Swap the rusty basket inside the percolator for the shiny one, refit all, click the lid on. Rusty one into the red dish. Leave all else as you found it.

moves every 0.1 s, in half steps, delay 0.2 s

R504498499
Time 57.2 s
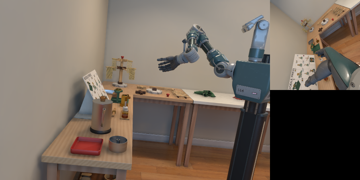C511 R540522606404525513521536591096t515488623i521606624m504606625r487607622l472604602e601467643

hold
Ri501500500r500489501l500498501
Ri502500500m501500500r500458494l502476507
Ri502500500m502500500r502437467l506446496
Rm502500500r503451448l507440468
Rl505463455
Rl501490466
Rl500500486
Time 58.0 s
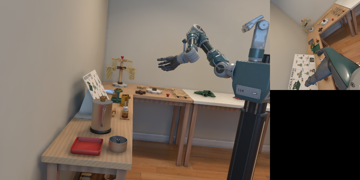C511 R540522606404525513521536591096t515488623i523605624m506606625r489542590l477549597e601467643

Rr500500495l500501494
R502500499
R502500499497502503500
R500500500493504506500
R499500502488504508500
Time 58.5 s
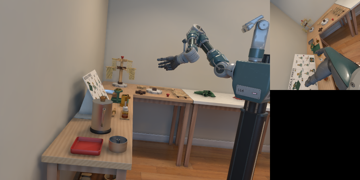C511 R540522606404525513521536591096t515488623i523606624m506606625r490540567l479539560e601467643

R499500504484506511500
R498500507479510515500
R496500507476514518500
R494502508470514519500
R494504508465516523500e500524521
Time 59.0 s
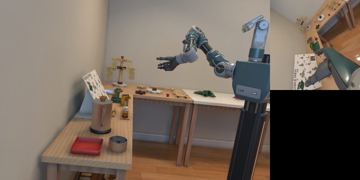C511 R539522608403517517523551583096t515488623i523606624m506606625r490540566l479539560e600471646

R494506508462520526500
R493508511460522527500
R491510511456524528500
R490512509451526531500
R492516507449530532500e490542522
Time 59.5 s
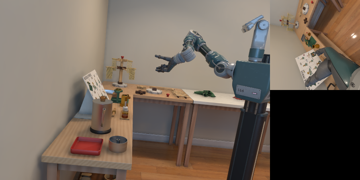C511 R536523611404504529521577560096t515488623i523606624m506606625r490540566l479539560e599477650

R493520504445532533500e491542519
R492524502443534534500e491546519
R492528500441536532500
R489530497439538533500
R489532491437540533500
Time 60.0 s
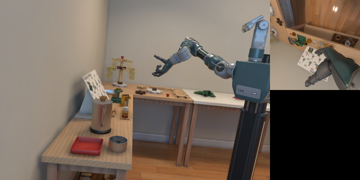C511 R533529614419498558501600505096t515488623i523606624m506606625r490540566l479539560e595492657

R489534483434540532500
R489536476434542530500
R489538470433544528500
R487538462433544526500
R485536456430546525500
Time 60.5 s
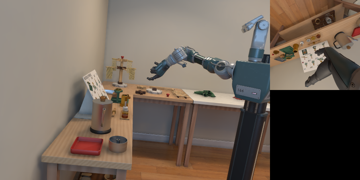C511 R531538612442517579468585458096t515488623i523606624m506606625r490540566l479539560e591505658

R483532451432546524500
R483530444433546522500
R483528436432546518500e476550482
R484524432432544516500e479540479
R483516430434544516500e481536479
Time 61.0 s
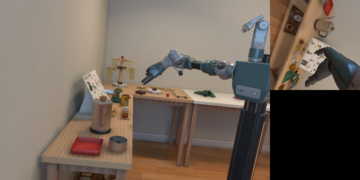C511 R527551598471562573426533441096t515488623i523606624m506606625r490540566l479539560e583524653

R483512428435544513500e480538475
R482508426436542511500e479532471
R484504425440540509500e478530469
R486498425442538507500e480530468
R488496426443536505500e482528468
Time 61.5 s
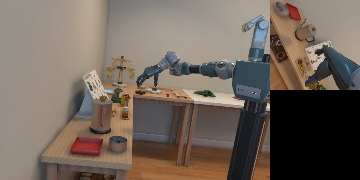C511 R522557577483593533405494469096t515488623i523606624m506606625r490540566l479539560e576534645

R488492431447534503500e481522466
R490488432451532502500e481520466
R491486436452530502500e484518467
R492484440454526501500e486516469
R494484443458524500500e487512470
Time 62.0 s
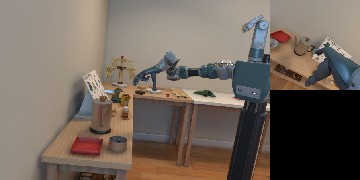C511 R518556558484598493401484504096t515488623i523606624m506606625r490540566l479539560e572540636

R495484449462522499500e489512470
R499484454466520500500e490510474
R501484460470516498500e492506479
R500484465475514499500e492504481
R500486471479512498500
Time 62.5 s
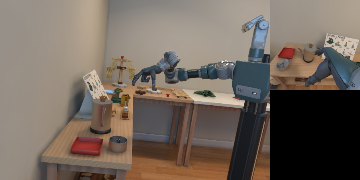C511 R515551542479590462405491531096t515488623i523606624m506606625r490540566l479539560e568544627

R501488477483510499500
R501492483487508500500
R503494489492504500500e499500496
R503496495496502499500e499494504
Re501500502
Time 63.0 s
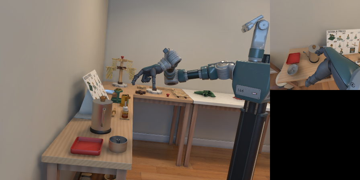C511 R515548534475581447409500542096t515488623i523606624m506606625r490540566l479539560e566545621

hold
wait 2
R504498499
E504501
E524508
E555517
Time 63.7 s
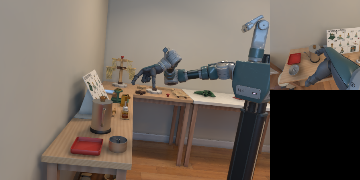C511 R515548533475581447410501543096t515488623i523606624m506606625r490540566l479539560e566545621

E585527
E601531
E596530
E570522
hold
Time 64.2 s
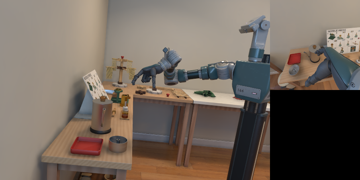C511 R515548533475581447410501543096t515488623i523606624m506606625r490540566l479539560e566545621

hold
hold
hold
hold
hold
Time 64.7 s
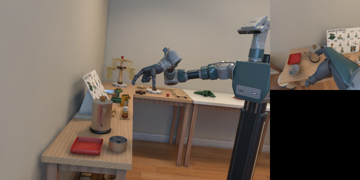C511 R515548533475581447410501543096t515488623i523606624m506606625r490540566l479539560e566545621

hold
B502501498
B508504493
B516509485
B525513478
B533517471
B539520465
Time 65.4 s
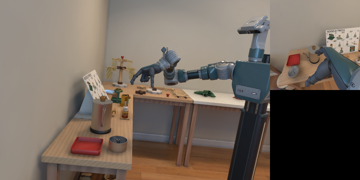C511 R512548534473581447411501546096t515488623i523606624m506606625r490540566l479539560e566545620

B544522460
B549524457
B552525453
B554526451
B555526450
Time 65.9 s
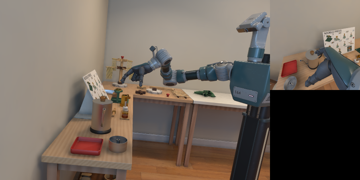C511 R495548535465581452420500560096t515488623i523606624m506606625r490540566l479539560e562545611

B555527451
B553526453
B550524455
B546522458
B541520463
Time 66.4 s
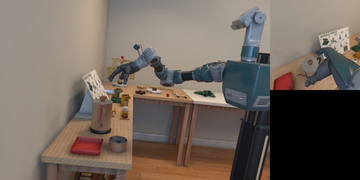C511 R476548540457581460432500573096t515488623i523606624m506606625r490540566l479539560e557545604

B535518469
B528514475
B520510482
B511506489
hold
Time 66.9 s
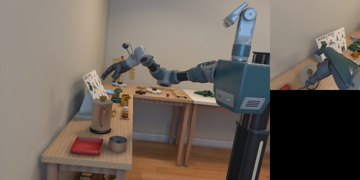C511 R466548545453581464440501580096t515488623i523606624m506606625r490540566l479539560e553545600

hold
hold
hold
hold
hold
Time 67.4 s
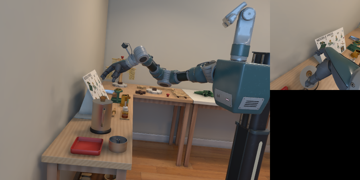C511 R466547547453581465441501581096t515488623i523606624m506606625r490540566l479539560e553545599

hold
R503500497i500498501
R503512497t500506501i500491501m500494500
R501526496t500511501i500486501m500488500
R501538494t500512501i501488500m500488500
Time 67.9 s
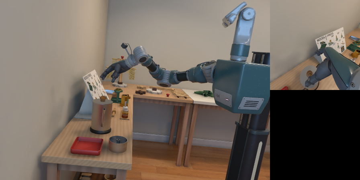C511 R466549546453581465441500581096t515489623i523602625m506605625r490540566l479539560e553546599

R502544491t500513500i501490500m500488500
R502536493t500512500i500489500m500488500
R503520495t500512500i500496500m500488500
R501508498500500502500t500506500i500496500m500495500
R503504497t500504500i500497500m500496500
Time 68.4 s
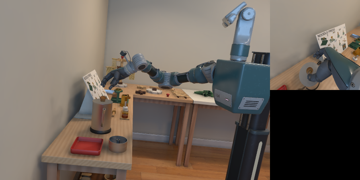C511 R465558545453581465441500581062t515508624i524584626m506586625r490540566l479539560e555549599

R503502497t500506500i500495500m500497500r500500499l500500499
Rt500501500i500499500m500498500r500501500
Rt500506499i500496499m500496499r500500499
Rt500498500i500501500m500501500r500500501
Ri500501500m500501500l501500501
hold
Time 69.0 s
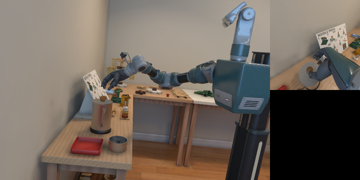C511 R465559545452581465441500581050t515515624i524580625m506580625r490540566l479539559e555550599

hold
Rr500500499
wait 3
R505498497
hold
R504498499
hold
hold
R498512490
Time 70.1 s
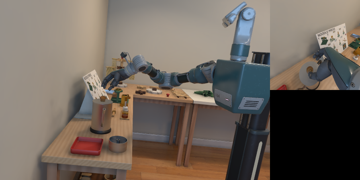C511 R466559544452581465441500581052t515513624i524580625m506580625r490540566l479539560e555550600

R491526482
R489540480
R491546482
R498538490
R501526496
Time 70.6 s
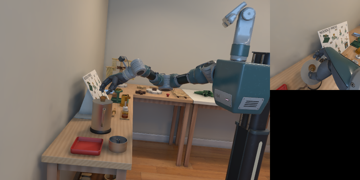C511 R464566542452581465441500581052t515513624i524580625m506580625r490540566l479539560e554552597

R504514499e505498505
hold
hold
R501498498
hold
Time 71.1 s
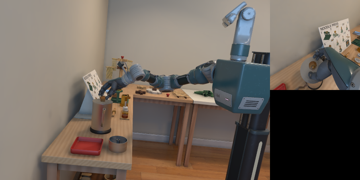C511 R463571541452581465441500581052t515513624i524580625m506580625r490540566l479539560e555554597

hold
R501500498t500501500
R501504498t500509499i500496499m500496499r500500499l500500499
R501508498t500502500i500498500m500498500r499500500
R502508500t500506500i500497500m500497500
R504508499t501515498i499492500m500492499r500501498l500500498
R504508499t500503500i500498500m500499500r500501500l500500501
R501508498t500494500i500501500r500500501l500500501
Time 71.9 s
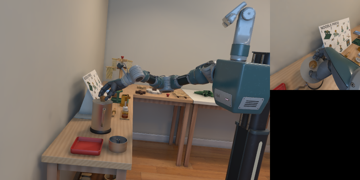C511 R463573541452581465441500581042t515520624i524577625m506577625r490540566l479539559e555555597

R500510500t499490501
R502498500t500494500i500502500
Rt500498500m500503501
Rm500503501
Rt500501500m500501501
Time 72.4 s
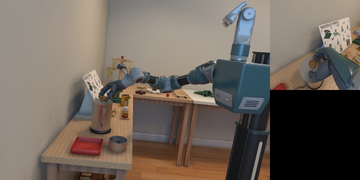C511 R463574541452581465441500581045t515516624i524576625m506576625r490540566l478539560e556555597

hold
Rm500501501
hold
hold
Rm500502500
R503498497
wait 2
R502498500
R500498498t500505500i500495500m500495500
R497498497
Rm500495500
Rt500504500i500496500m500495500
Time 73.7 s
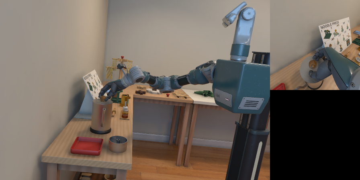C511 R463574541452581465441500581038t515520624i524573625m506574625r490540566l478539560e555556597

Ri500496500m500495500
Rt500504500i500496500m500495500
R502498500t500499500i500496500m500495500
Ri500496500m500495500
Ri500501500m500494500
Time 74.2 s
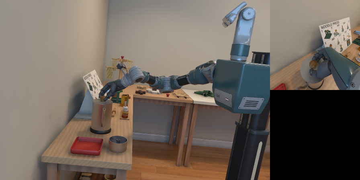C511 R463574540452581465441500581029t515523624i524568625m506567625r490540566l478539560e555556596

Rt500507499i500498500m500497499
Rt501520495i499492497m500493496r500500498l501500498
Rt502529491i498487496m499489494r500500497
Rt502526492l501500497
Ri498488497m499487495r500500497
Rt503526492i499487497r500500497l501500497
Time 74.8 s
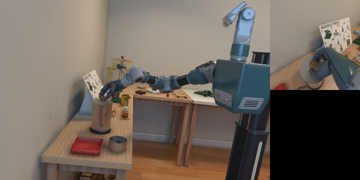C511 R463574540452581465441500581025t515525624i524566625m506565625r490540564l479539558e555556596

Rt503527491i499487496r500500497
hold
Rr500501497l500500498
hold
hold
Rr500501498l500501498
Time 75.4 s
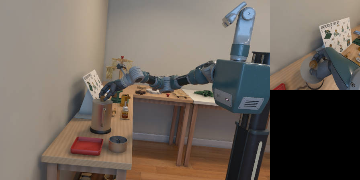C511 R463574541452581465441500581025t515525624i524565625m506564625r490540559l479539554e555556596

R504480499
R504446499
R502432500t503529490i498486496m500486494r500501499l500501499
R506464499t504531489i497485495m500485493
Rt504532488i497484495m500484493r499502499l500501500
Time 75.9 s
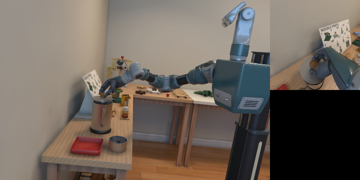C511 R463565541452581465441500581025t515525624i524565625m506564625r490541557l478540551e554553596

Rt504535486i497482494m499483492l500501500
hold
hold
R502478500t504531488i498484494m501485493
R499456506t503525492i498487496m501488495
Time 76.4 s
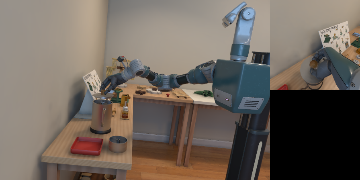C511 R463565541452581465441500581024t515526624i523566625m505564625r490543556l478542551e553553596

R496434526500502500500t502520494i498489496m501490496
R494424549501504498500t501518495i499490497m500491496e498460517
R498422566501506498500t501516496i499491498m500492497
R508430576500506500500t501514497i499492498m500493497
R528446580500506500500t501513497
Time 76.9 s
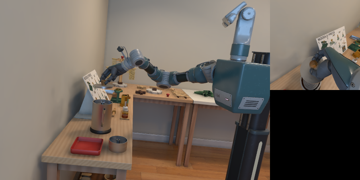C511 R461548550452581467443500582025t515525624i524566625m506565625r490543556l478542551e552545599

R546466577502506500500i499493498
R563510556502506500500t501513497m500494498
R572550532t501512497i499494498
R566578510500504498500
R557588498500506498500
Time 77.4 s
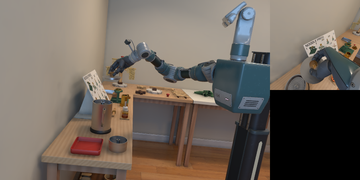C511 R474546568451582470447500585026t515525624i524566625m506565625r490543556l478542551e570537613

R546596493501506498500
R537600493501506498500
R531602492500506498500t501511498i499494499e514494505
R527604493500506498500
R521602495502506500500
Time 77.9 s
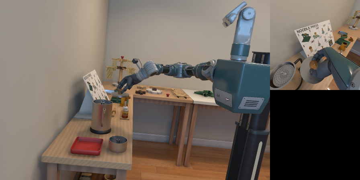C511 R485573568450582472452501588026t515525624i524566625m507565625r490543556l478542551e580532618

R517604494501506498500m500495498
R511604495500506498500
R507600496500506500500
R505586497502504500500
R505566497
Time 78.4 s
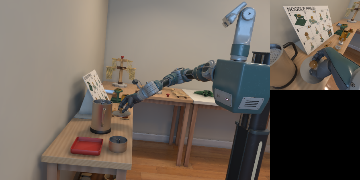C511 R489599567450583475457501590026t515524624i524566625m507565625r490543556l478542551e579541616

R503544497500502500500
R501528498
R502512500
hold
hold
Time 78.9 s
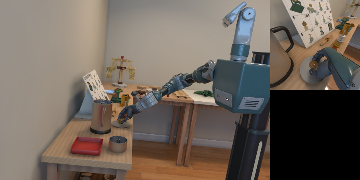C511 R489613566449583477458500591026t515524624i524565625m507565625r490543556l478542551e579551612

hold
Rt500506499i499497499m500497499
R501498498t499500500i500499500m500500501
R501496498t500499500i500501500m500501500
R501494498t500499500i500502500m500502500
R502490500t500498500i500503500m500502500
R502486500t500498500i500503500m500503500
R502474500t500493500i500509500m500510500r500498504l501499503
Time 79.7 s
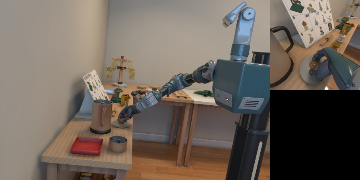C511 R490612566450583477458500591030t515522625i524567625m507566626r490543556l478542551e579551613

R501460498502496500500r500499503l500499503
R499440496507488494500t500497500i500506500r500498507l501498506
R494422493512480491500r500500504l500499503
R489410488514474488500r500500504l500500503
R486406483516472488500r500500502l500500502
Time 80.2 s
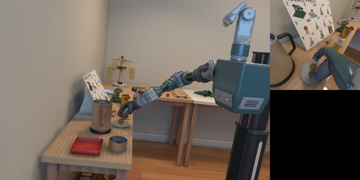C511 R489604566452585476455499589046t515516625i524576625m507576626r490541560l478540555e579546614

R480406478516472488500r500500502
R475408475516472488500e471490491
R470412470516472488500r500499501l501500501e458502481
R465414465516472488500r500499501e448512474
R462418462516472488500
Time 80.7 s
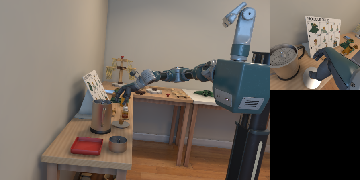C511 R485580562468592479434494575046t515516625i524577625m507577626r490541565l478540558e574539614

R458424457518472487500r500500501l500499501
R451434450518472487500
R445448444516472488500
R445484444516472488500
R448522447516474488500
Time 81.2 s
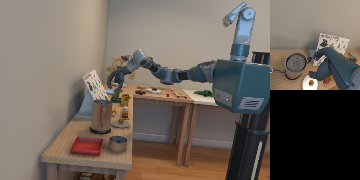C511 R472557550487598487414495551046t515516625i524577625m507577626r490540566l478539560e550543598

R464550463514476490500
R483560480511478493500
R496550493507486494500
R501532498505492497500
R501516498
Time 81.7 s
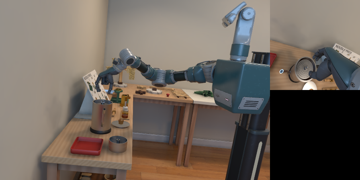C511 R462567541499600498405500530046t515516625i524577625m507577626r490540566l478539560e543546589

R501506498500498500500
R503500497500498500500
hold
hold
hold
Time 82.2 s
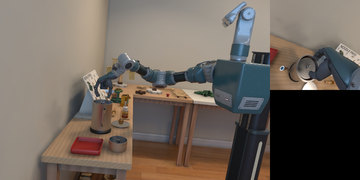C511 R462570540500600500404500527046t515516625i524577625m507577626r490540566l478539560e544547589

R503512497t500506500i500495500m499494500
R505526495e505504503
R505532495t500505500i500495500m500494500
R503532497t500505500i500495500m500496500
R501528498t500503499i500498499m500498499l501500499
R501522498t501508498i499496499m500496498r500500498l501501498
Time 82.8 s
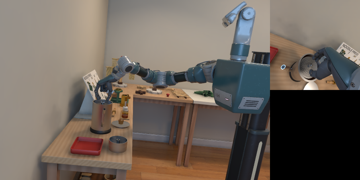C511 R462575540500600500404500527035t515521625i524572625m506571626r490540566l478539560e545548590

R503512497t500501500i500499500m500499500r501500500l501500500
Rt500503500i500498500m500498500r500500499l500500499
Rt500506499i500497500m500497500r500500497l500500498
Rt500499500i500501500m500501500r500500501l500500501
Rt500499501i500499501m500499501
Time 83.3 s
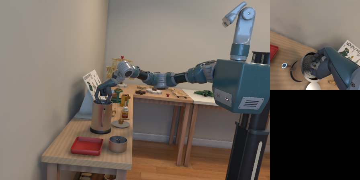C511 R463580540500600500404500527025t515527624i524567625m506567625r490540565l479539559e546550590

Rt500501501i500497501m500496501r500500502
hold
Rt500505500i500494500m500494500
Rt500504500i500493499m500494499
Rt500504500i500493499m500494499
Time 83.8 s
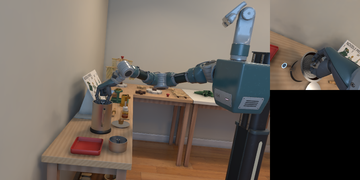C511 R463580540500600500404500527017t515531624i524564626m506562626r490540566l479539560e546550590

Rt499500500i500498500m500499500
Rt500505498i499499499m500498499r500500499l500500499
Rt501510497i499497499m500496498r500500497l500500498
Rt501513496i499495498m500495497l501500497
Rt501511497r500500497
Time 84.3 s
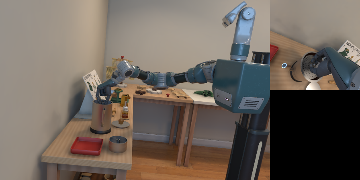C511 R462580540500600500404500527012t515532624i524560625m506559626r490540566l479539559e546550590

Ri499494498m500494498r500500497l501501497
Rr500500497
Rr500500497l500500498
Rr500500497l500500498
R502496500
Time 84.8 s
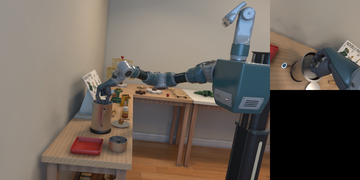C511 R463580540500600500404500527011t515533624i524559625m507558625r490540561l479540555e546550590

R502482500r500501498l500501498
R502466500
R503456497
R505452497r499501499l500501499
R516438490500498500500
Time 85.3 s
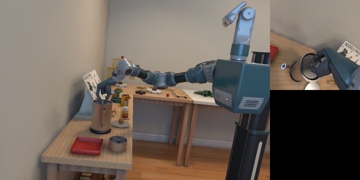C511 R462576540500600500404500527011t516533624i524559625m507558626r491541558l479540552e545548590

R530428480500496500500
R553434466500494500500r500501499
R575454453502494500500
R582492449502494500500e503500505
R578532450500494500500
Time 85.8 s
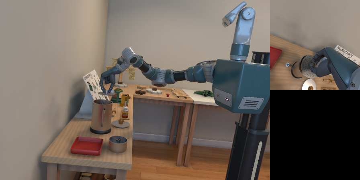C511 R469560536500600499403500524011t516533624i524559625m507558626r490542557l478541551e543544589

R566568459500494498500
R552588469500494498500
R537598476500494498500
R527602483500494500500
R519604487500494500500
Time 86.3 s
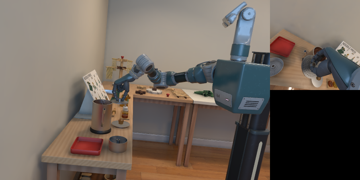C511 R488573524500600500402500518011t516533624i524559625m507558626r490542556l478541551e548552591

R514604490500496500500e529530509
R511604493500496500500e527526508
R507600496500494500500
R505586497
R503566497
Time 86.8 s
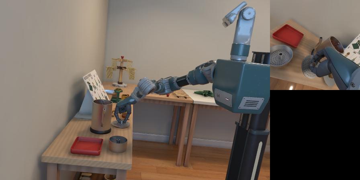C511 R492599521500600500401500514011t516533624i524559625m507558626r490542556l478541551e554559593

R501546498500498500500
R501528498
R501510498
R502504500
hold
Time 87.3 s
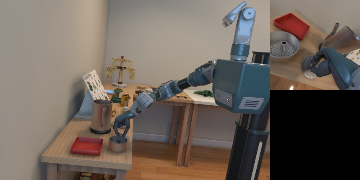C511 R492616521501600500401501511010t516533624i524559625m507558625r490542556l478541551e557564592

hold
Rt500509498i499497499m499496498
R504500499t500503499i500499499m500499499
Rt500499500i500501500m500501500
R502498500i500501500m501501500
R502494500t500498500i500502500m500502500
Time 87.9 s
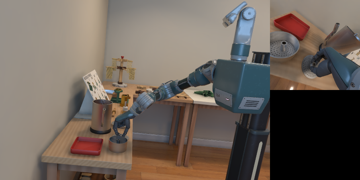C511 R492616521500600500401500511011t516533624i524559625m506558625r490542556l478541551e557564592

R502486500t500498500i500503500m500503500
R502472500500500502500t500496500i500504500m500504500
R502456500t500497500m500505500r500499502l500499502
R502430500500504500500t500499500i500502500
R500408500500506500500r500499506l500498505e478468503
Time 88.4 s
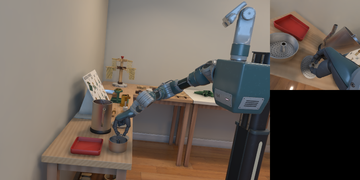C511 R492613521500600500401500511018t515529624i524563625m507562625r490542556l478541551e557564592

R496396501500506500500r500499504l500499503e474462502
R495394503500504500500e473462498
R489392507500504500500r500500502l501500502
R484392510500506500500r500500502
R477394514502506500500r500500502
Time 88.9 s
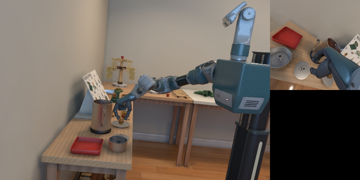C511 R491586522500600500401500516022t515528624i524565625m507566625r490540562l478539556e550554592

R468400520502506500500r500500502l500500502
R454412530500506500500r500500502
R439430538500506500500
R427464545500506500500
R421502548500506500500e496488501
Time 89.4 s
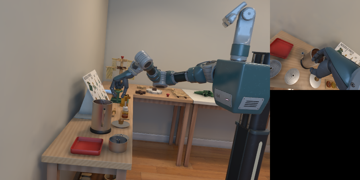C511 R482562527500600500402500521022t515528624i524565625m507566625r490541565l478539559e544546590

R432536543500506502500
R450554531500506502500
R475552516
R491538504500502502500
R500520500
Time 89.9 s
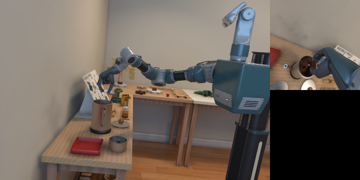C511 R464564539501600500403501526022t515528624i524565625m507566625r490541566l478539559e542544589

R502508500
R502502500
hold
R503500497
hold
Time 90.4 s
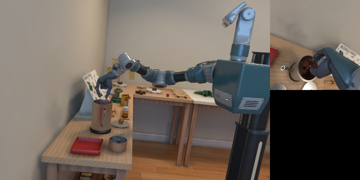C511 R462570540500600500404500527022t515528624i524565625m507566625r490541566l478539559e543546589

hold
hold
R503512497
R505528495
R505536497
R503536497
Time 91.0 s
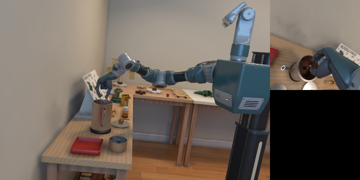C511 R463572540500600500404500527022t515528624i524565625m507566625r490541566l478539559e544548589

R502534500
R501534498
R501530498
R503524497
R504514499
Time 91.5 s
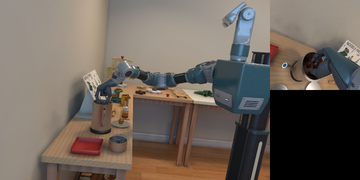C511 R463582539500600500404500527022t515528624i524565625m507566625r490541566l478539559e546551590

hold
hold
hold
Rt500505500i500496500m500495500
hold
Rt500505500i500496500m500495500
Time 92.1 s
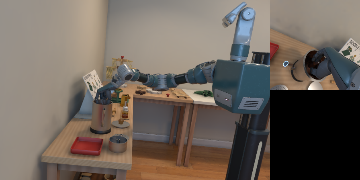C511 R463585539500600500404500527022t515528624i524565625m507566625r490541566l478539559e546552590

Rt499504500i500496500m500495500
Rt499504500i500496500m500495500
Rt500502500i500495500m500499500
Rt500499500i500495500
Rt500502499i499498500m499498499
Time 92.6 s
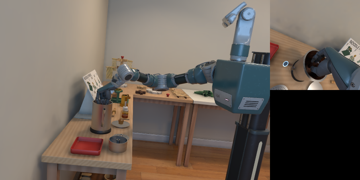C511 R463584539500600500404500527010t515534625i524558625m507559626r490541566l478539559e546552590

Rt500507498i499499499m499495498
Rt501511497i499498499m500494498r500500497l501500497
hold
Rm500495498r500500497
Ri499496499r500500497l501500498
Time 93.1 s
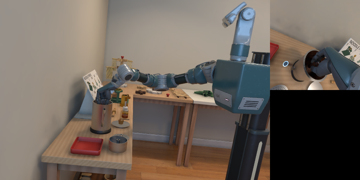C511 R463584539500600500404500527008t515535624i524557626m507559626r490541563l479539557e546552590

Ri499496498l500500498
Rr500500497l500500498
R501488498t500509497r500500497l500501498
R501468498l500501498
R501448498r500501498l500501498e490476500
R504438499m500494498l500501498
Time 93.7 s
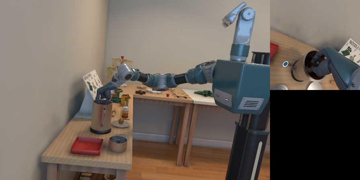C511 R463582539500600500404500527007t515536624i524557625m506559626r490540558l479540553e546551590

R504436499t500510497r500501498
R502436500t500511496i499495498m499493497r499501499l500501499
R494432493500498500500m499493497r499501499
R484424485500494500500t500511497r499502499
R465432467500492500500
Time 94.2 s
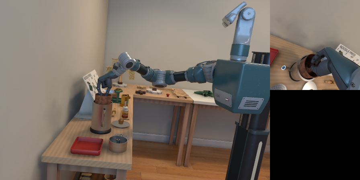C511 R462565539500600500404500526007t515536624i524557625m506558626r490542556l478542551e542544588

R445450444500490500500
R438476423500488500500
R443500411500488502500
R458520405500488502500
R476536403500488502500e478506435
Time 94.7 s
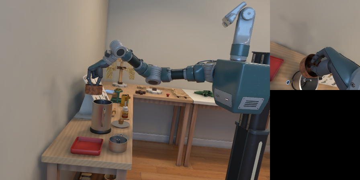C511 R448555523501600500401501517007t515536624i524556625m506558626r489543556l478542551e530539570

R495550404500488502500e487516446
R511560409500488502500e493526454
R520568415500488502500
R528570423500488502500
R535578434498488500500
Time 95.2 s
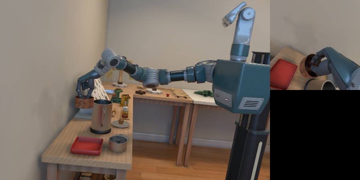C511 R446567500500600500400500506007t515536624i524556625m506558626r489543556l478542551e526542558

R539584441498488500500
R536586454500488500500
R527584467500488500500
R519570479500492500500
R512548491500494500500e508516500
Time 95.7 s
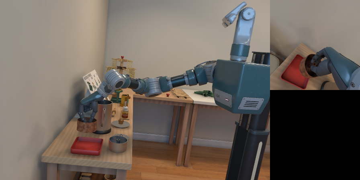C511 R454590485500600500400500495007t515536624i524556625m506558626r489543556l478542551e529554552

R505526497
R502510500
hold
R502498500
hold
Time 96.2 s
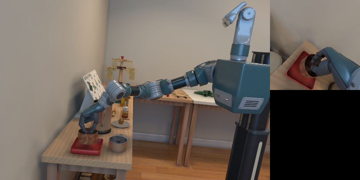C511 R456599483500600500400500491007t515536624i524556625m506558626r489543556l478542551e531559552

hold
hold
hold
R502514500
R500528500t499511496
R500534500
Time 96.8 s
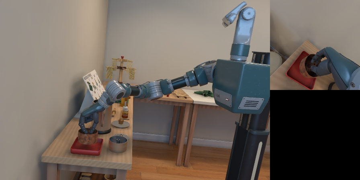C511 R456600483500600500400500491007t515536624i524556625m506558626r489543556l478542551e532559552

R502530500
R502524500
R504518499
hold
hold
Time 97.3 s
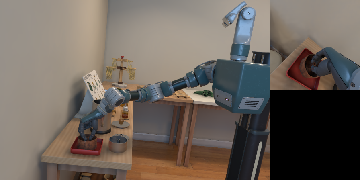C511 R456608483500600500400500491006t514536624i524556625m506558626r489543556l478542551e533562551

R502504500
hold
Rt500508498i499497499m500495498
Rt500503499i500499499m500498499
R502500500t500499500i500501500m500501500
Rt500499500
R504498499t500499500i500502500m500502500
R503492497t500498500i500503500m500503500
R501486498t500495500i500507500m500507500r500499501l500499501
R501472498t501495500r500499502
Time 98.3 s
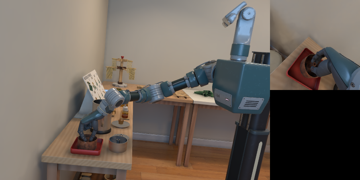C511 R456608483500600500400500491012t514533624i524559624m506561626r489543556l478542551e533562551

R506460501i500504501m500503500r500498506l501498505
R524444504i500502501r500499504l501499503
R543434508500498500500r500499507l501499506e498482533
R567442514e505488546
R587460518500498500500r500499503e515500552
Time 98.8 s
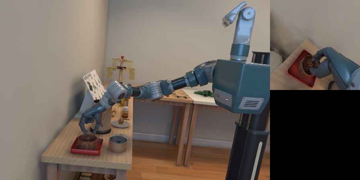C511 R460596484500600500400500490022t515529624i524565625m506566626r490541562l478540556e532559556

R599484519r500500502l500500502e524512554
R599504519502498500500e528518549
R584526516e530522540
R564540511501498498500e528522530
R538542505e521520519
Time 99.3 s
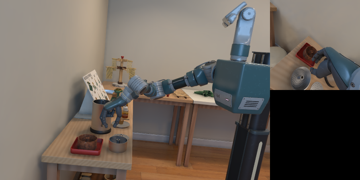C511 R484593489499600500401499489022t515528624i524565625m506566626r490541566l478539560e538562569

R517530502e513512509
R504516501
R504508499
R503504497
hold
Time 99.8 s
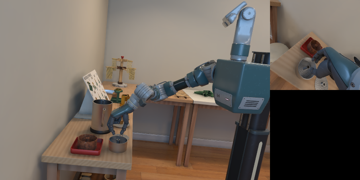C511 R489600491500600500401500488022t515528624i524565625m506566626r490541566l478539560e542565571

hold
hold
R507510496
R513522493
R511528493
R505530497
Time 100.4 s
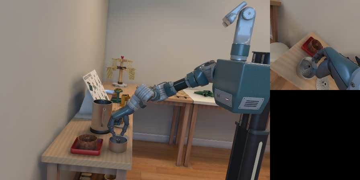C511 R490602490500600500401500488022t515528624i524565625m506566626r490541566l478539560e542565571

R504528499
R504522499
hold
R501502498
hold
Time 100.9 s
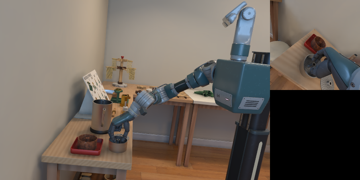C511 R491609490500600501401500488022t515528624i524565625m506566626r490541566l478539560e544569571

hold
hold
hold
R502500500
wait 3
Rt500505500i500495500m500494500
hold
Rt500505500i500494500m500494500
Rt500504500i500494500m500494500
Rt500504500i500494500m500494500
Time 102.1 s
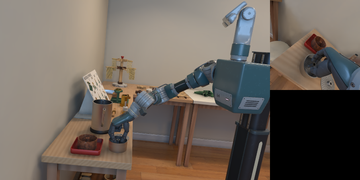C511 R491609490500600500401500488014t515532624i524561626m506561626r490541566l478539560e544569571

Rt500501499i499498499m500499499
R501500498t501506498i499498499m500498498r500500499l501500499
Rt501511496i499497498m500496497r500500497l501500497
Rt501512496i499495498
Rm500495498r500500497l501500497
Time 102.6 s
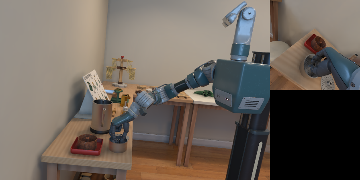C511 R490609490500600500401500488009t515534624i524558626m506558625r490541566l479539559e544569571

Ri499494498r500500497l501500497
hold
Rr500500497l500500498
hold
Rr500501497l500500498
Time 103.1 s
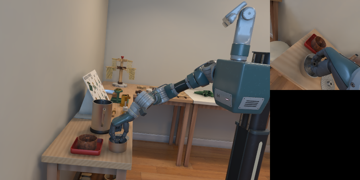C511 R491609489500600500401500488007t515535624i524557625m506557625r490540561l479539555e544569571

R502488500
R502470500
R500444502500504500500r500501498l500501499
R501418506500508500500e478470501
R499402513500510500500e474462502
R497398521500512500500r500501499l500501499e476460504
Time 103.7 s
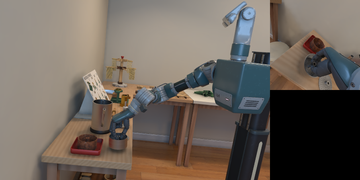C511 R490603490500600500401500490007t515536624i524557625m506557625r490541558l479540552e543567571

R494400532500514500500e482460509
R492404541500512500500e485458514
R490410552500512500500e491458523
R486418561502512500500
R484426570502512500500
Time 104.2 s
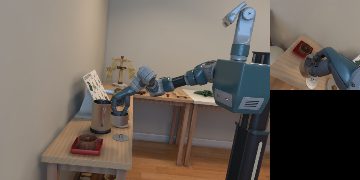C511 R488574498500600499400500502007t515536623i524557625m506557625r490543556l478541551e537554574

R482436579500514500500
R480446587500514500500
R477456592500512500500
R476470595500512502500
R476484596500512502500e539478558
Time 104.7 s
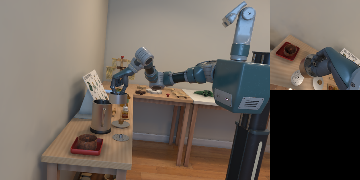C511 R484558518500600500401500513007t515536623i524557625m506557625r490543556l478541551e539547583

R479500592502512500500
R483516580502512500500
R489528554500508500500
R495528528500506502500
R498520509
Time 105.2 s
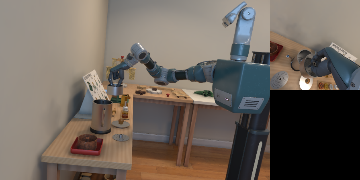C511 R477556543500600500403500524007t515536623i524557625m506558625r490543556l478541551e548542596

R500510500m500494497l500501500
Rt500509497
R504500499
hold
R502498500
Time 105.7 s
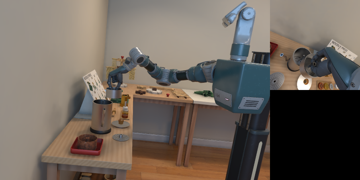C511 R476561547500600500404500526007t515535624i524557625m506557625r490543556l478542551e551543599

hold
hold
hold
R487500489
R466502480
R449504469
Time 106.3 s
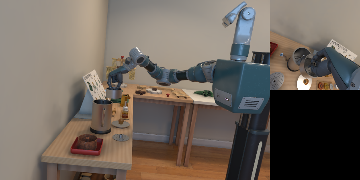C511 R475561547500600500404500527007t515535624i524557625m506557625r490543556l478542551e551544598

R444506466500500500500
R461508475
R480510486
R495506495
R500502498
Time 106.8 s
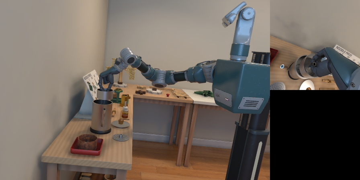C511 R464563541500600500404500526007t515535624i524557625m506557625r490543556l478542551e543545589

R501500498
R501500496
hold
hold
hold
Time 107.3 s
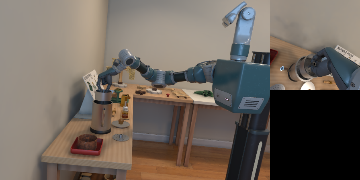C511 R462565540500600500404500527007t515535624i524557625m506557625r490543556l478542551e542546588

hold
R501502496
R501504494
R501508496
R501508498
R502508500
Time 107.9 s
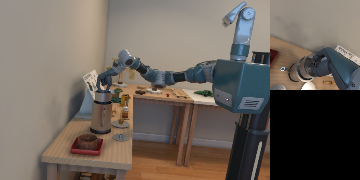C511 R462565539500600500404500527007t515535624i524557625m506557625r490543556l478542551e542546588

R504510499
R504498499
R502496500
hold
hold
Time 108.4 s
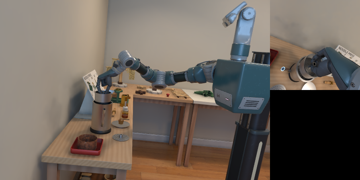C511 R462566540500600500404500527007t515535624i524557625m506557625r490543556l478542551e542547587

Rt499509497m500496498
hold
hold
R506486507
R509476518
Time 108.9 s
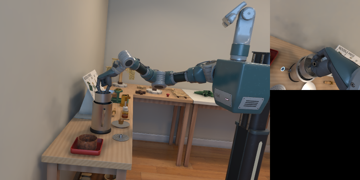C511 R462566540500600500404500527007t515535623i524557625m507557625r490543556l478542551e542547587

R516476539
R519484553
R515490546
R511494528
R507496513
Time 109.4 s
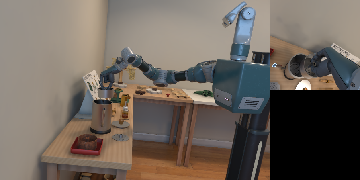C511 R465562550500600500404500527007t515535623i524557625m507557625r490543556l478542551e547544594

hold
R502498501
Rt501509497m499495498
hold
hold
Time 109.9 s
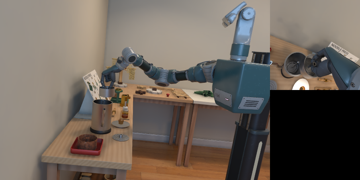C511 R466562552500600500404500527007t515535623i524557625m506557625r490543556l478542551e549544596

R498498482
R494500467
R490502451
R489504447
R492506461
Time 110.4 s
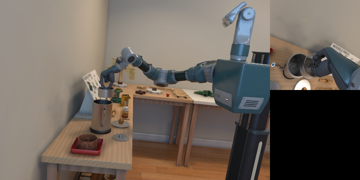C511 R464562546500600500404500526007t515535623i524557625m506557625r490543556l478542551e545545592

R499508480
R502506493
R503504495
hold
hold
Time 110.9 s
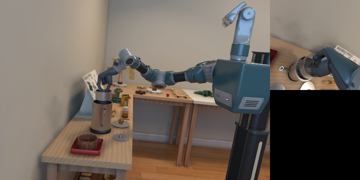C511 R463564541500600500404500527007t515535623i524557625m506557625r490543556l478542551e543547588

R501498498
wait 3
R503498497
R501502496
R501504494
R501506494
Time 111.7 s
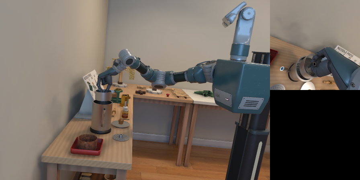C511 R462565540500600500404500527007t515535623i524557625m506557625r490543556l478542551e542547587

R503508497
R504510499
R502508500
R501508498
R501506498
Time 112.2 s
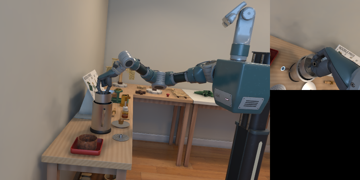C511 R462567540500600500404500527007t515535623i524557625m506557625r490543556l478542551e543548587

hold
hold
hold
R504512499
R504526499
R504534499
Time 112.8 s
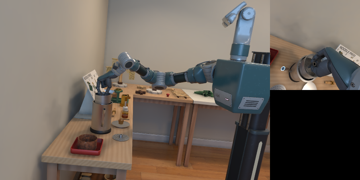C511 R462569539500600500404500527007t515535623i524557625m506557625r490543556l478542551e543549588

R504534499e510508508
R504534499
R503534497
R501534498
R501528498
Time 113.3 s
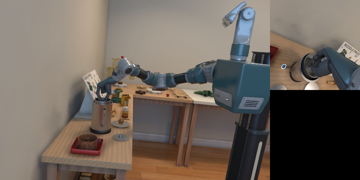C511 R463578540500600500404500527007t515535623i524557625m506557625r490543556l478542551e546552589

R504522499
R502514500
R502506500
hold
hold
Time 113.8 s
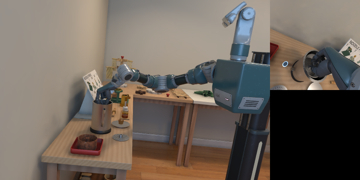C511 R462585540500600500404500526007t515535623i524557625m506557625r490543556l478542551e547554589

Rt500507498i499496498m500497499
R501496498t500502500i500498500m500499500
R501494498t500499500i500501500m500501500
R502492500t500499500i500501500m500501500
R504490499t500499500i500502500m500502500
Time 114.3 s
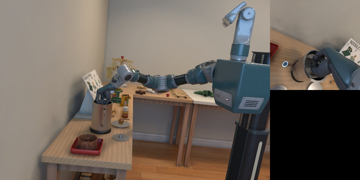C511 R462585540500600500404500526009t515534624i525557625m506558625r490543556l478542551e547554589

R504486499t500498500i500503500m500502500
R502474500t500494500i500507500m500507500r500499501l500499501
R502462500t500493500i499509500m500508500r500497503l500500503
R503448497m500507500r500498506l500499504
R509438494l501498506
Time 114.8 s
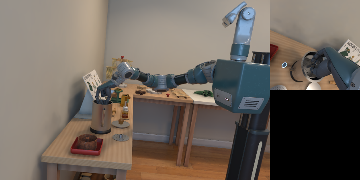C511 R462580540500600500404500527019t515530624i525563625m506563625r490542557l478542551e546553589

R525430484500498500500r500500503
R545430472500496500500r500500502l500500502
R565442461500494500500r500500502l500500502e495480503
R575458455500494500500r500500502
R579492452500494500500r500500502l501499502
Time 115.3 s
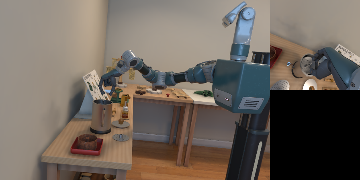C511 R471562534499600500403499524028t515526624i524568625m506568625r490540563l478540558e543547588

R574528451500494498500r500500502
R562562460501494498500
R546582470501494498500
R532592480500494498500
R523598486498494500500
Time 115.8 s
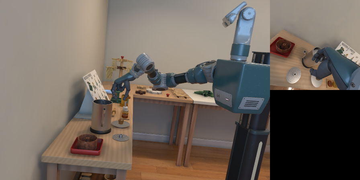C511 R487569524499600500402499519028t515526624i524568625m506568625r490540566l479539560e545551589

R516598490500494500500e532528515
R512598491500494500500e528524512
R507588494
R505576497500496500500
R503552497
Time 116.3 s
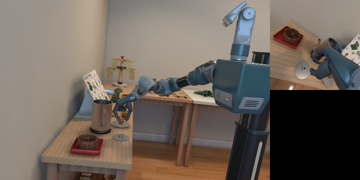C511 R492598521500600500401500514028t515526624i524568625m506568625r490540566l479539560e554561592

R503534497500498500500
R501516498
R501506498
hold
hold
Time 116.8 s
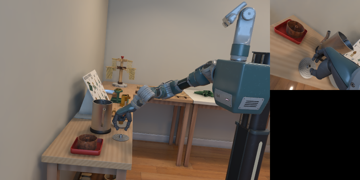C511 R492607521500600500401500512028t515526624i524568625m506568625r490540566l479539560e557564592

hold
R501510498
R503524497
R503532497
R503530497
R501526498
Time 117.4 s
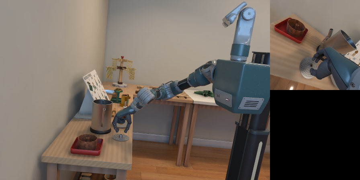C511 R492610521500600500401500512028t515526624i524568625m506568625r490540566l479539560e557565591

R502520500
R502510500
hold
hold
Rt500501500i500497500m500497500
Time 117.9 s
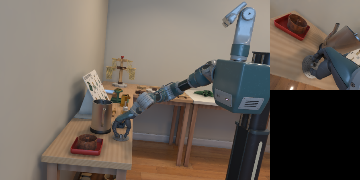C511 R492616521500600500401500512028t515526624i524568625m506568625r490540566l479539560e559567591

Rt500504500i500495500m500495500
Ri500495500
Ri500495500m501495500
Rt500503500i500495500m501495500
Ri500495500m500495500
Rt500503501i500495500m500495500
Rt500499501i500495500m500499500
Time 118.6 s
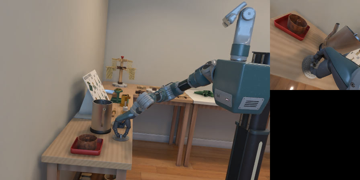C511 R492616521500600500401500512015t515530624i524560625m507560625r490540566l479539560e559567591

Rt500499500
Rt501506498i499498499m500497499l500500499
Rt501512497i499498499m499495498r500500497l500500497
Rt501508498i499500499m500497499
Ri499498499r500500497l501500497
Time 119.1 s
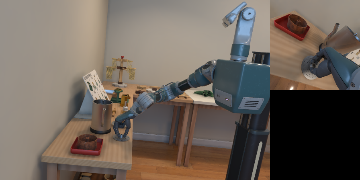C511 R492616521500600500401500512012t515530624i524556626m507558626r490540566l479539559e559567591

Rt501507498i499496498m500496498r500500497l501501498
Rt500508498r500500497l501501498
Rr500500497l500500498
Rr500500497l500500498
R501496498l500500498
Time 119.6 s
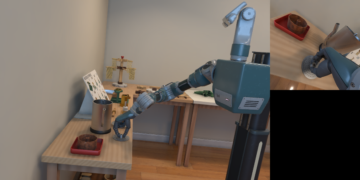C511 R492616521500600500401500512011t515531624i523557625m506558625r490540561l479540555e559567591

R502480500r500501498l500501498
R502458500
R502430501500502500500e486472510
R504410507500504500500r499501499l500501499
R505398513500506500500
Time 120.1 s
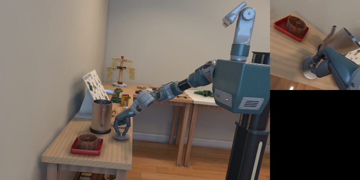C511 R492612521500600500401500512011t515531624i523557625m506558625r491541558l479541552e558566591

R504398517
R502398526500504500500t500510497m500495498r500501499
R502400533500506500500t500511497i499495499
R500402541502506500500r500502499
R495406547502504500500e497450523
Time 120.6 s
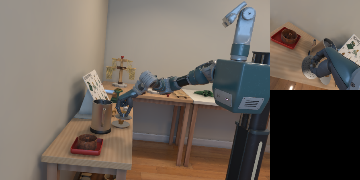C511 R493585525500600499401500516011t515532624i523557625m506558625r490542557l478542551e554557594

R484412553500504500500e502450524
R473422556500506500500e503460520
R451442551500506500500
R428466541500506500500
R411498514500506502500
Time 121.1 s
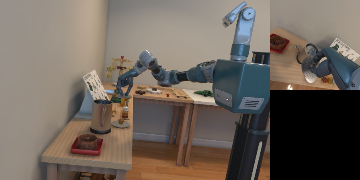C511 R489561539500600500402500521011t514532624i523557626m507558625r490543556l478542551e553545600

R409526490
R424546476500504502500
R446552474500504502500
R473544482500504502500
R492532492
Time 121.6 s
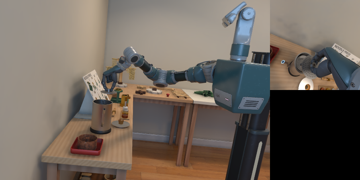C511 R465564541501600499403501526011t514532624i523557626m507558625r490543556l478542551e544547589

R499518496
R501508498
hold
hold
R503500497
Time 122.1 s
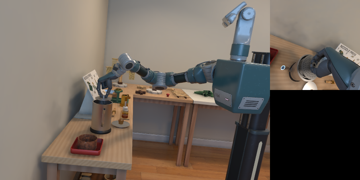C511 R463570540500600500404500527011t514532624i523557626m507558625r490543556l478542551e544549588

hold
hold
R501498498
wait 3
R501502498
R500504498
R500508500
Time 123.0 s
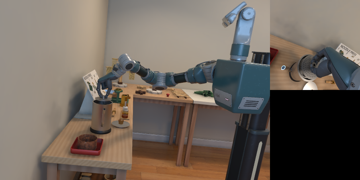C511 R463571540500600500404500527011t514532624i523557626m507558625r490543556l478542551e544549588

R502508500
R504510499
R503508497
R501508498
R501510498
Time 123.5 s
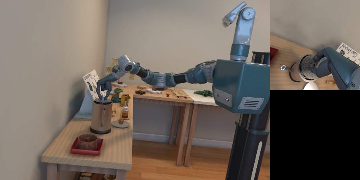C511 R462573540500600500404500527011t514532624i523557626m507558625r490543556l478542551e544550588

R502510500
R502510500
R502508500
R503508497
R503510497
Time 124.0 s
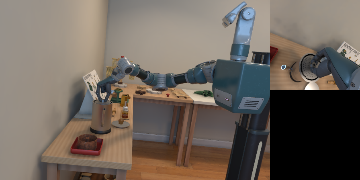C511 R462576540500600500404500527011t514532624i523557626m507558625r490543556l478542551e545552588

R501510498
R502510500e500498502
R504510499e501496504
R504508499
R501508498
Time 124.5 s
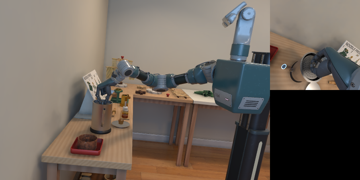C511 R462579540500600500404500527011t514532624i523557626m507558625r490543556l478542551e546552589

R501498498
hold
hold
hold
hold
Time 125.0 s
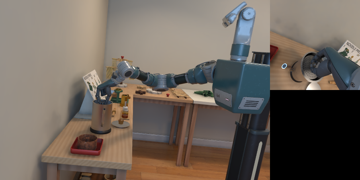C511 R462580540500600500404500527011t514532624i523557626m507558625r490543556l478542551e546552589

hold
Rt502510497i500496498
Rt501505499i500498499m500497499
R502496500t499500500i499500500m500501500
Rt499499500i499501500
R502494500t500498500i500502500m500502500
R504490499t500498500i500502500m500502500
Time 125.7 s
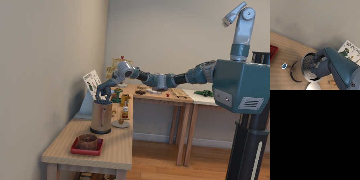C511 R462580540500600500404500527013t514531624i523558626m507559626r490543556l478542551e546552589

R504484499t500497500i500503500m500503500
R501472498t500492500i500511500m500510500r500500503l500499503
R502460500t501487500i500516500m500514500r500498506
R509444502495508503500t501485500i500518500m500516500r500499503l501497504
R517434510490518509500t501491500i500511500r500498505l501499504
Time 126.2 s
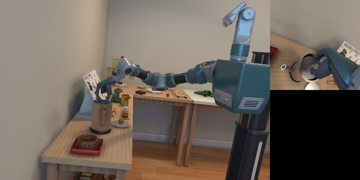C511 R462574540500600500404500527033t514522625i523569626m507570626r490542559l478541554e545550588

R531436525488526511500r500499505l500499504
R547452540486528512500
R560480551484528512500l500500502
R563504556485528514500
R563526555484528512500t500501500r500499501e580486567
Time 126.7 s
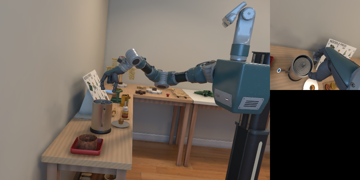C511 R471561548488599489413495548052t515513625i524580626m507580626r490541565l478539559e552547597

R557540548484528512500e584474566
R552550543484528512500e582470558
R549558539484528512500
R543566533484528512500
R536572528484528512500
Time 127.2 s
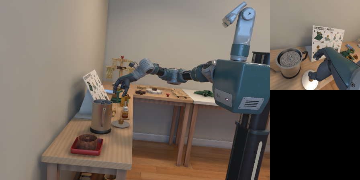C511 R484571560473594481428493569052t515513625i523580626m507580626r490540566l478539559e569543611

R530578521484528512500
R525580517484528512500
R517574512486526512500
R512564507488522511500
R507546502491516506500
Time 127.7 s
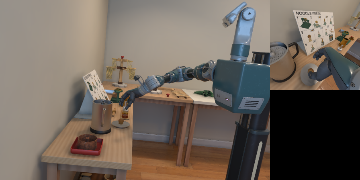C511 R492591567457587477448497586052t515513625i523580626m507580626r490540566l478539559e581538617

R504528499495510503500
R502512500499506502500
R504506499
hold
hold
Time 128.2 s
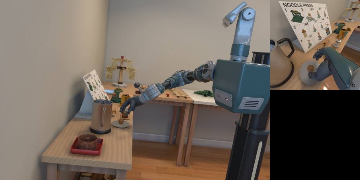C511 R492600568450583477458500591052t515513625i523580626m507580626r490540566l478539559e582545616

hold
R492516494t500502500i500499500m500498500
R485534491t500507499i500497499m499496499r500501498l501500499
R488542493t500502500i500499500m500499500r500501500l501500500
R493540498t500506500i500497500m500497500r500500499
R500534498t500498500i500500501m500501500r500500501l500500501
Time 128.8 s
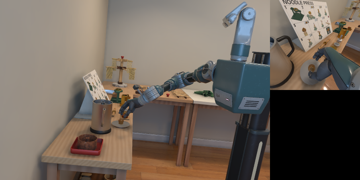C511 R490605567450584477458500591045t515517624i523578625m506577625r490540565l479539559e581551613

R501526498
R501514498i500501500m500501500
hold
hold
R502498500
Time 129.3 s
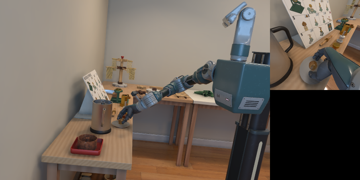C511 R490613567450584477458500591047t515516624i523578626m506578625r490540566l479539560e581555612

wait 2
Rt500505500i500495500m500495500
hold
Rt500505500i500495500m500495500
Rt500504500i500494500m500495500
Ri500494500m500495500
Rt500503500i500494500m500495500
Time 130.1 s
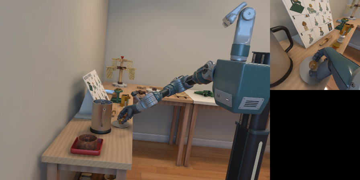C511 R490613567450584477458499591037t515521624i523572626m506572625r490540566l479539560e581555612

Rt500504500i500494500m500495500
Rt500499500i500497500m500495500
Ri500500499m500495500
Rt500503499i500497499m500499499
Rt500510499i500495499m500499499r500500499l500500499
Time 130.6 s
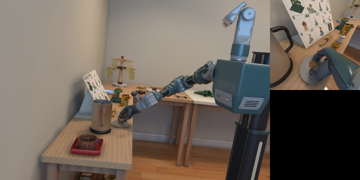C511 R490613567450584478458499591029t515522624i524566626m506565626r490540566l479539560e581555612

Rt500512498i499494499m500498499r500500497l500500497
Ri499494499m500497499l501500497
Rt501510498m500496498r500500497
Ri499493498r500500497l501501498
Rl500500498
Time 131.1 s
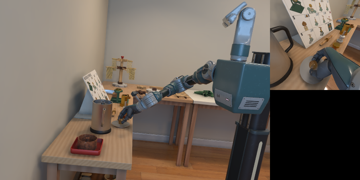C511 R490613567450584477458499591027t515524624i524565626m507565625r490540563l479539557e581555612

Rr500500497l500500498
R502488500r500500497l500500498
R502468500e497474511
R501440498499496502500r500501497l500501498
R501414498499494502500
R501396496499492502500t502512498i499493498l500501498
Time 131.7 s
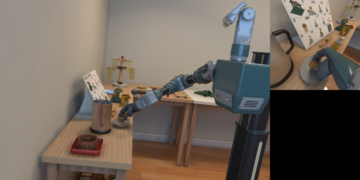C511 R490608567450583477458500591027t515523624i524565625m507564625r490540559l479540553e581553612

R498390492500490502500t502514497i499492498m499495499r499501499l500501499
R493390489500490500500
R488392486498490500500r499502499
R483394482499490502500m500495498
R477396475499490502500
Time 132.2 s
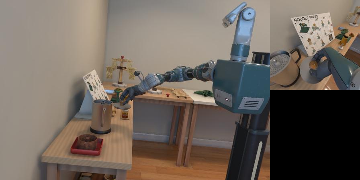C511 R488578565451582471450500587026t515524624i524565626m506564625r490542556l478541551e581536617

R464412462499490502500e452538473
R446438447499492502500e426560452
R440474439499492502500e424558444
R444514442500492502500
R461536458500494502500
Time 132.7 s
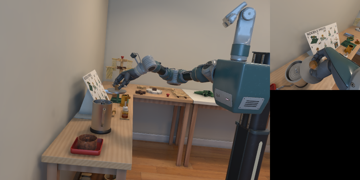C511 R478558555452581467443501582026t515524624i524565626m506564625r490543556l478541551e570544611

R480534478499496502500
R494522491
R501510496500498502500
hold
R501500498
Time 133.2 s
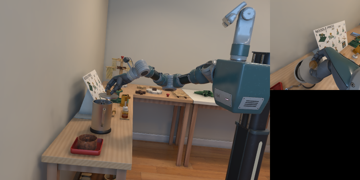C511 R470566547453581464439500580026t515524624i524565626m506564625r490543556l478541551e562553603

hold
hold
hold
Rt503514497i498491497
hold
hold
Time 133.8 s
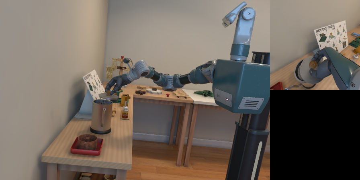C511 R470566547453581464439500579026t515524624i524565626m506564625r490543556l478541551e562553603

R493498489502500500500
R480500478503500497500
R470504468505500495500
R469506466507500496500
R482512478505500497500
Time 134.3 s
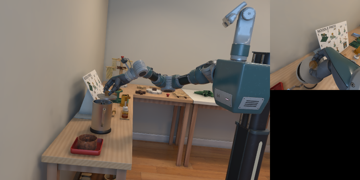C511 R466567544455583466439500579026t516523624i524565625m506564625r490543556l478541551e556555597

R496516491
hold
hold
R501498498
hold
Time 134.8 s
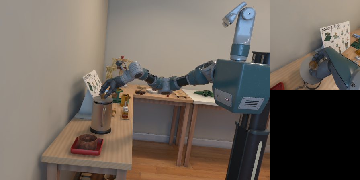C511 R463570541457584468439499579026t516523624i524565625m506564625r490543556l478541551e553557594

Rt501514497i499491498m500497499
R502502500
R502504500
R503506497
R503508497
R503508497
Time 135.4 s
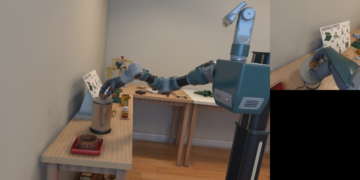C511 R463571541457584468439499579026t515524624i524565626m506564625r490543556l478541551e554557594

R502508500
R502508500
R502508500
R504508499
R502498500
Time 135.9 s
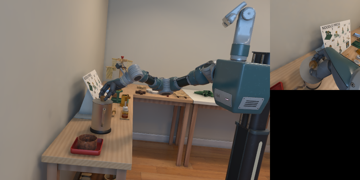C511 R463573541456584468439499579026t515524624i524565626m506564625r490543556l478541551e554558594

hold
R501498498
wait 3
Rt502516496i498488496m500495498
R504504499t502525492i497484494m500491496
R504508499t503528491i497483494m500489496
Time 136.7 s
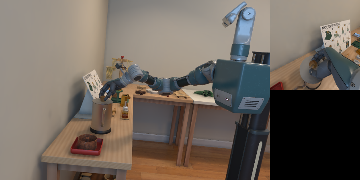C511 R463573541457584468439499579026t516524624i524565626m506564625r490543556l478541551e554558594

R504512499i497483494
R502516500i497482494
R501520498m499491497
R501524498
R501528498
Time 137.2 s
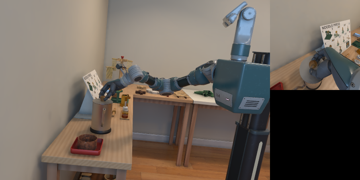C511 R463574541455584468439498579024t516525624i524565625m506563624r490543556l478541551e555559594

R503532497
R503536497t502528491i498485495m500490496
R505538497
R505542497
R503544497
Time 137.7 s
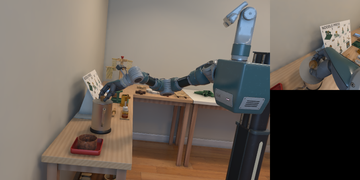C511 R462575541454583468439497579022t516525624i525563625m507561622r490543556l478541551e556560594

R500500498500500500500
hold
hold
hold
hold
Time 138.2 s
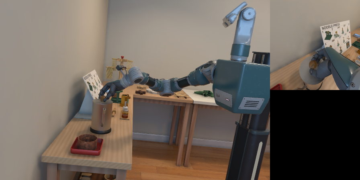C511 R462575541453583469439496579023t515524624i525563625m507561622r490543556l478541551e556560594

hold
R500496500
R500492500
R500490500
hold
R502492500
hold
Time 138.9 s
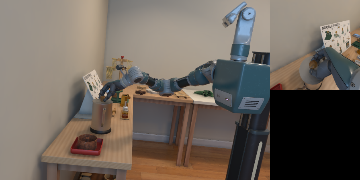C511 R462575541454583469440496580022t514525624i525563625m507561623r490543556l478541551e555560594

hold
R501494498t503515496i498494498m499495498
Rt501500500i500499500m500499500
R501496498t500499500i500501500m500501500
R501498498t500499500i500501500m501502500
Rt501499500i500502500m500502500
R501496498t501498500i500503500m500502500
R501492498t501493500i500510500m500510501r500499504l500499502
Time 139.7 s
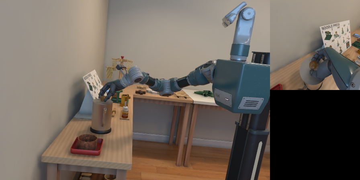C511 R462574541453583468439496579027t513522624i525564625m507564623r490543556l478541551e555560594

R504486499t501490500i500515500m500519501r500499503l501498505
R504472501t501487500i499518500m500521501r500498506l500499504
R507454504t501487500i499517500m500517501r500500504
R519432518r500501503l500500502
R530416532r500500502e508458531
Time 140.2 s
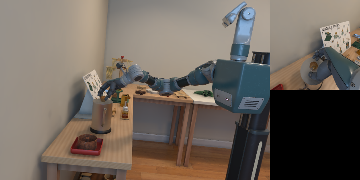C511 R462571541454583468439497579055t515512625i525580626m507582625r490541560l478540555e555559594

R539422542i500501500r500500502l501500502e518454539
R540438544e527460541
R531458536r500500501l500500502
R522472523r500499501l500500501
R513486509
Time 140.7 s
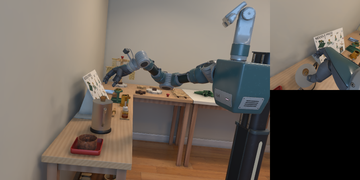C511 R470551551453583468440497580074t515502624i524591626m507591625r490542564l478540558e559548603

Rr500499501l501499501
hold
hold
hold
hold
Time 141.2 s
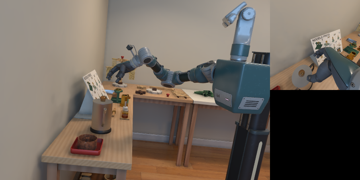C511 R472549554454583468439497580074t515502624i524591626m507591625r490540566l479539560e560547604

hold
hold
hold
hold
hold
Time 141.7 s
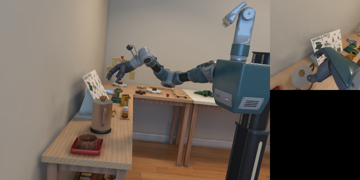C511 R472549554454583468439497580074t515502624i524591626m507591625r490540566l479539560e560547604

done
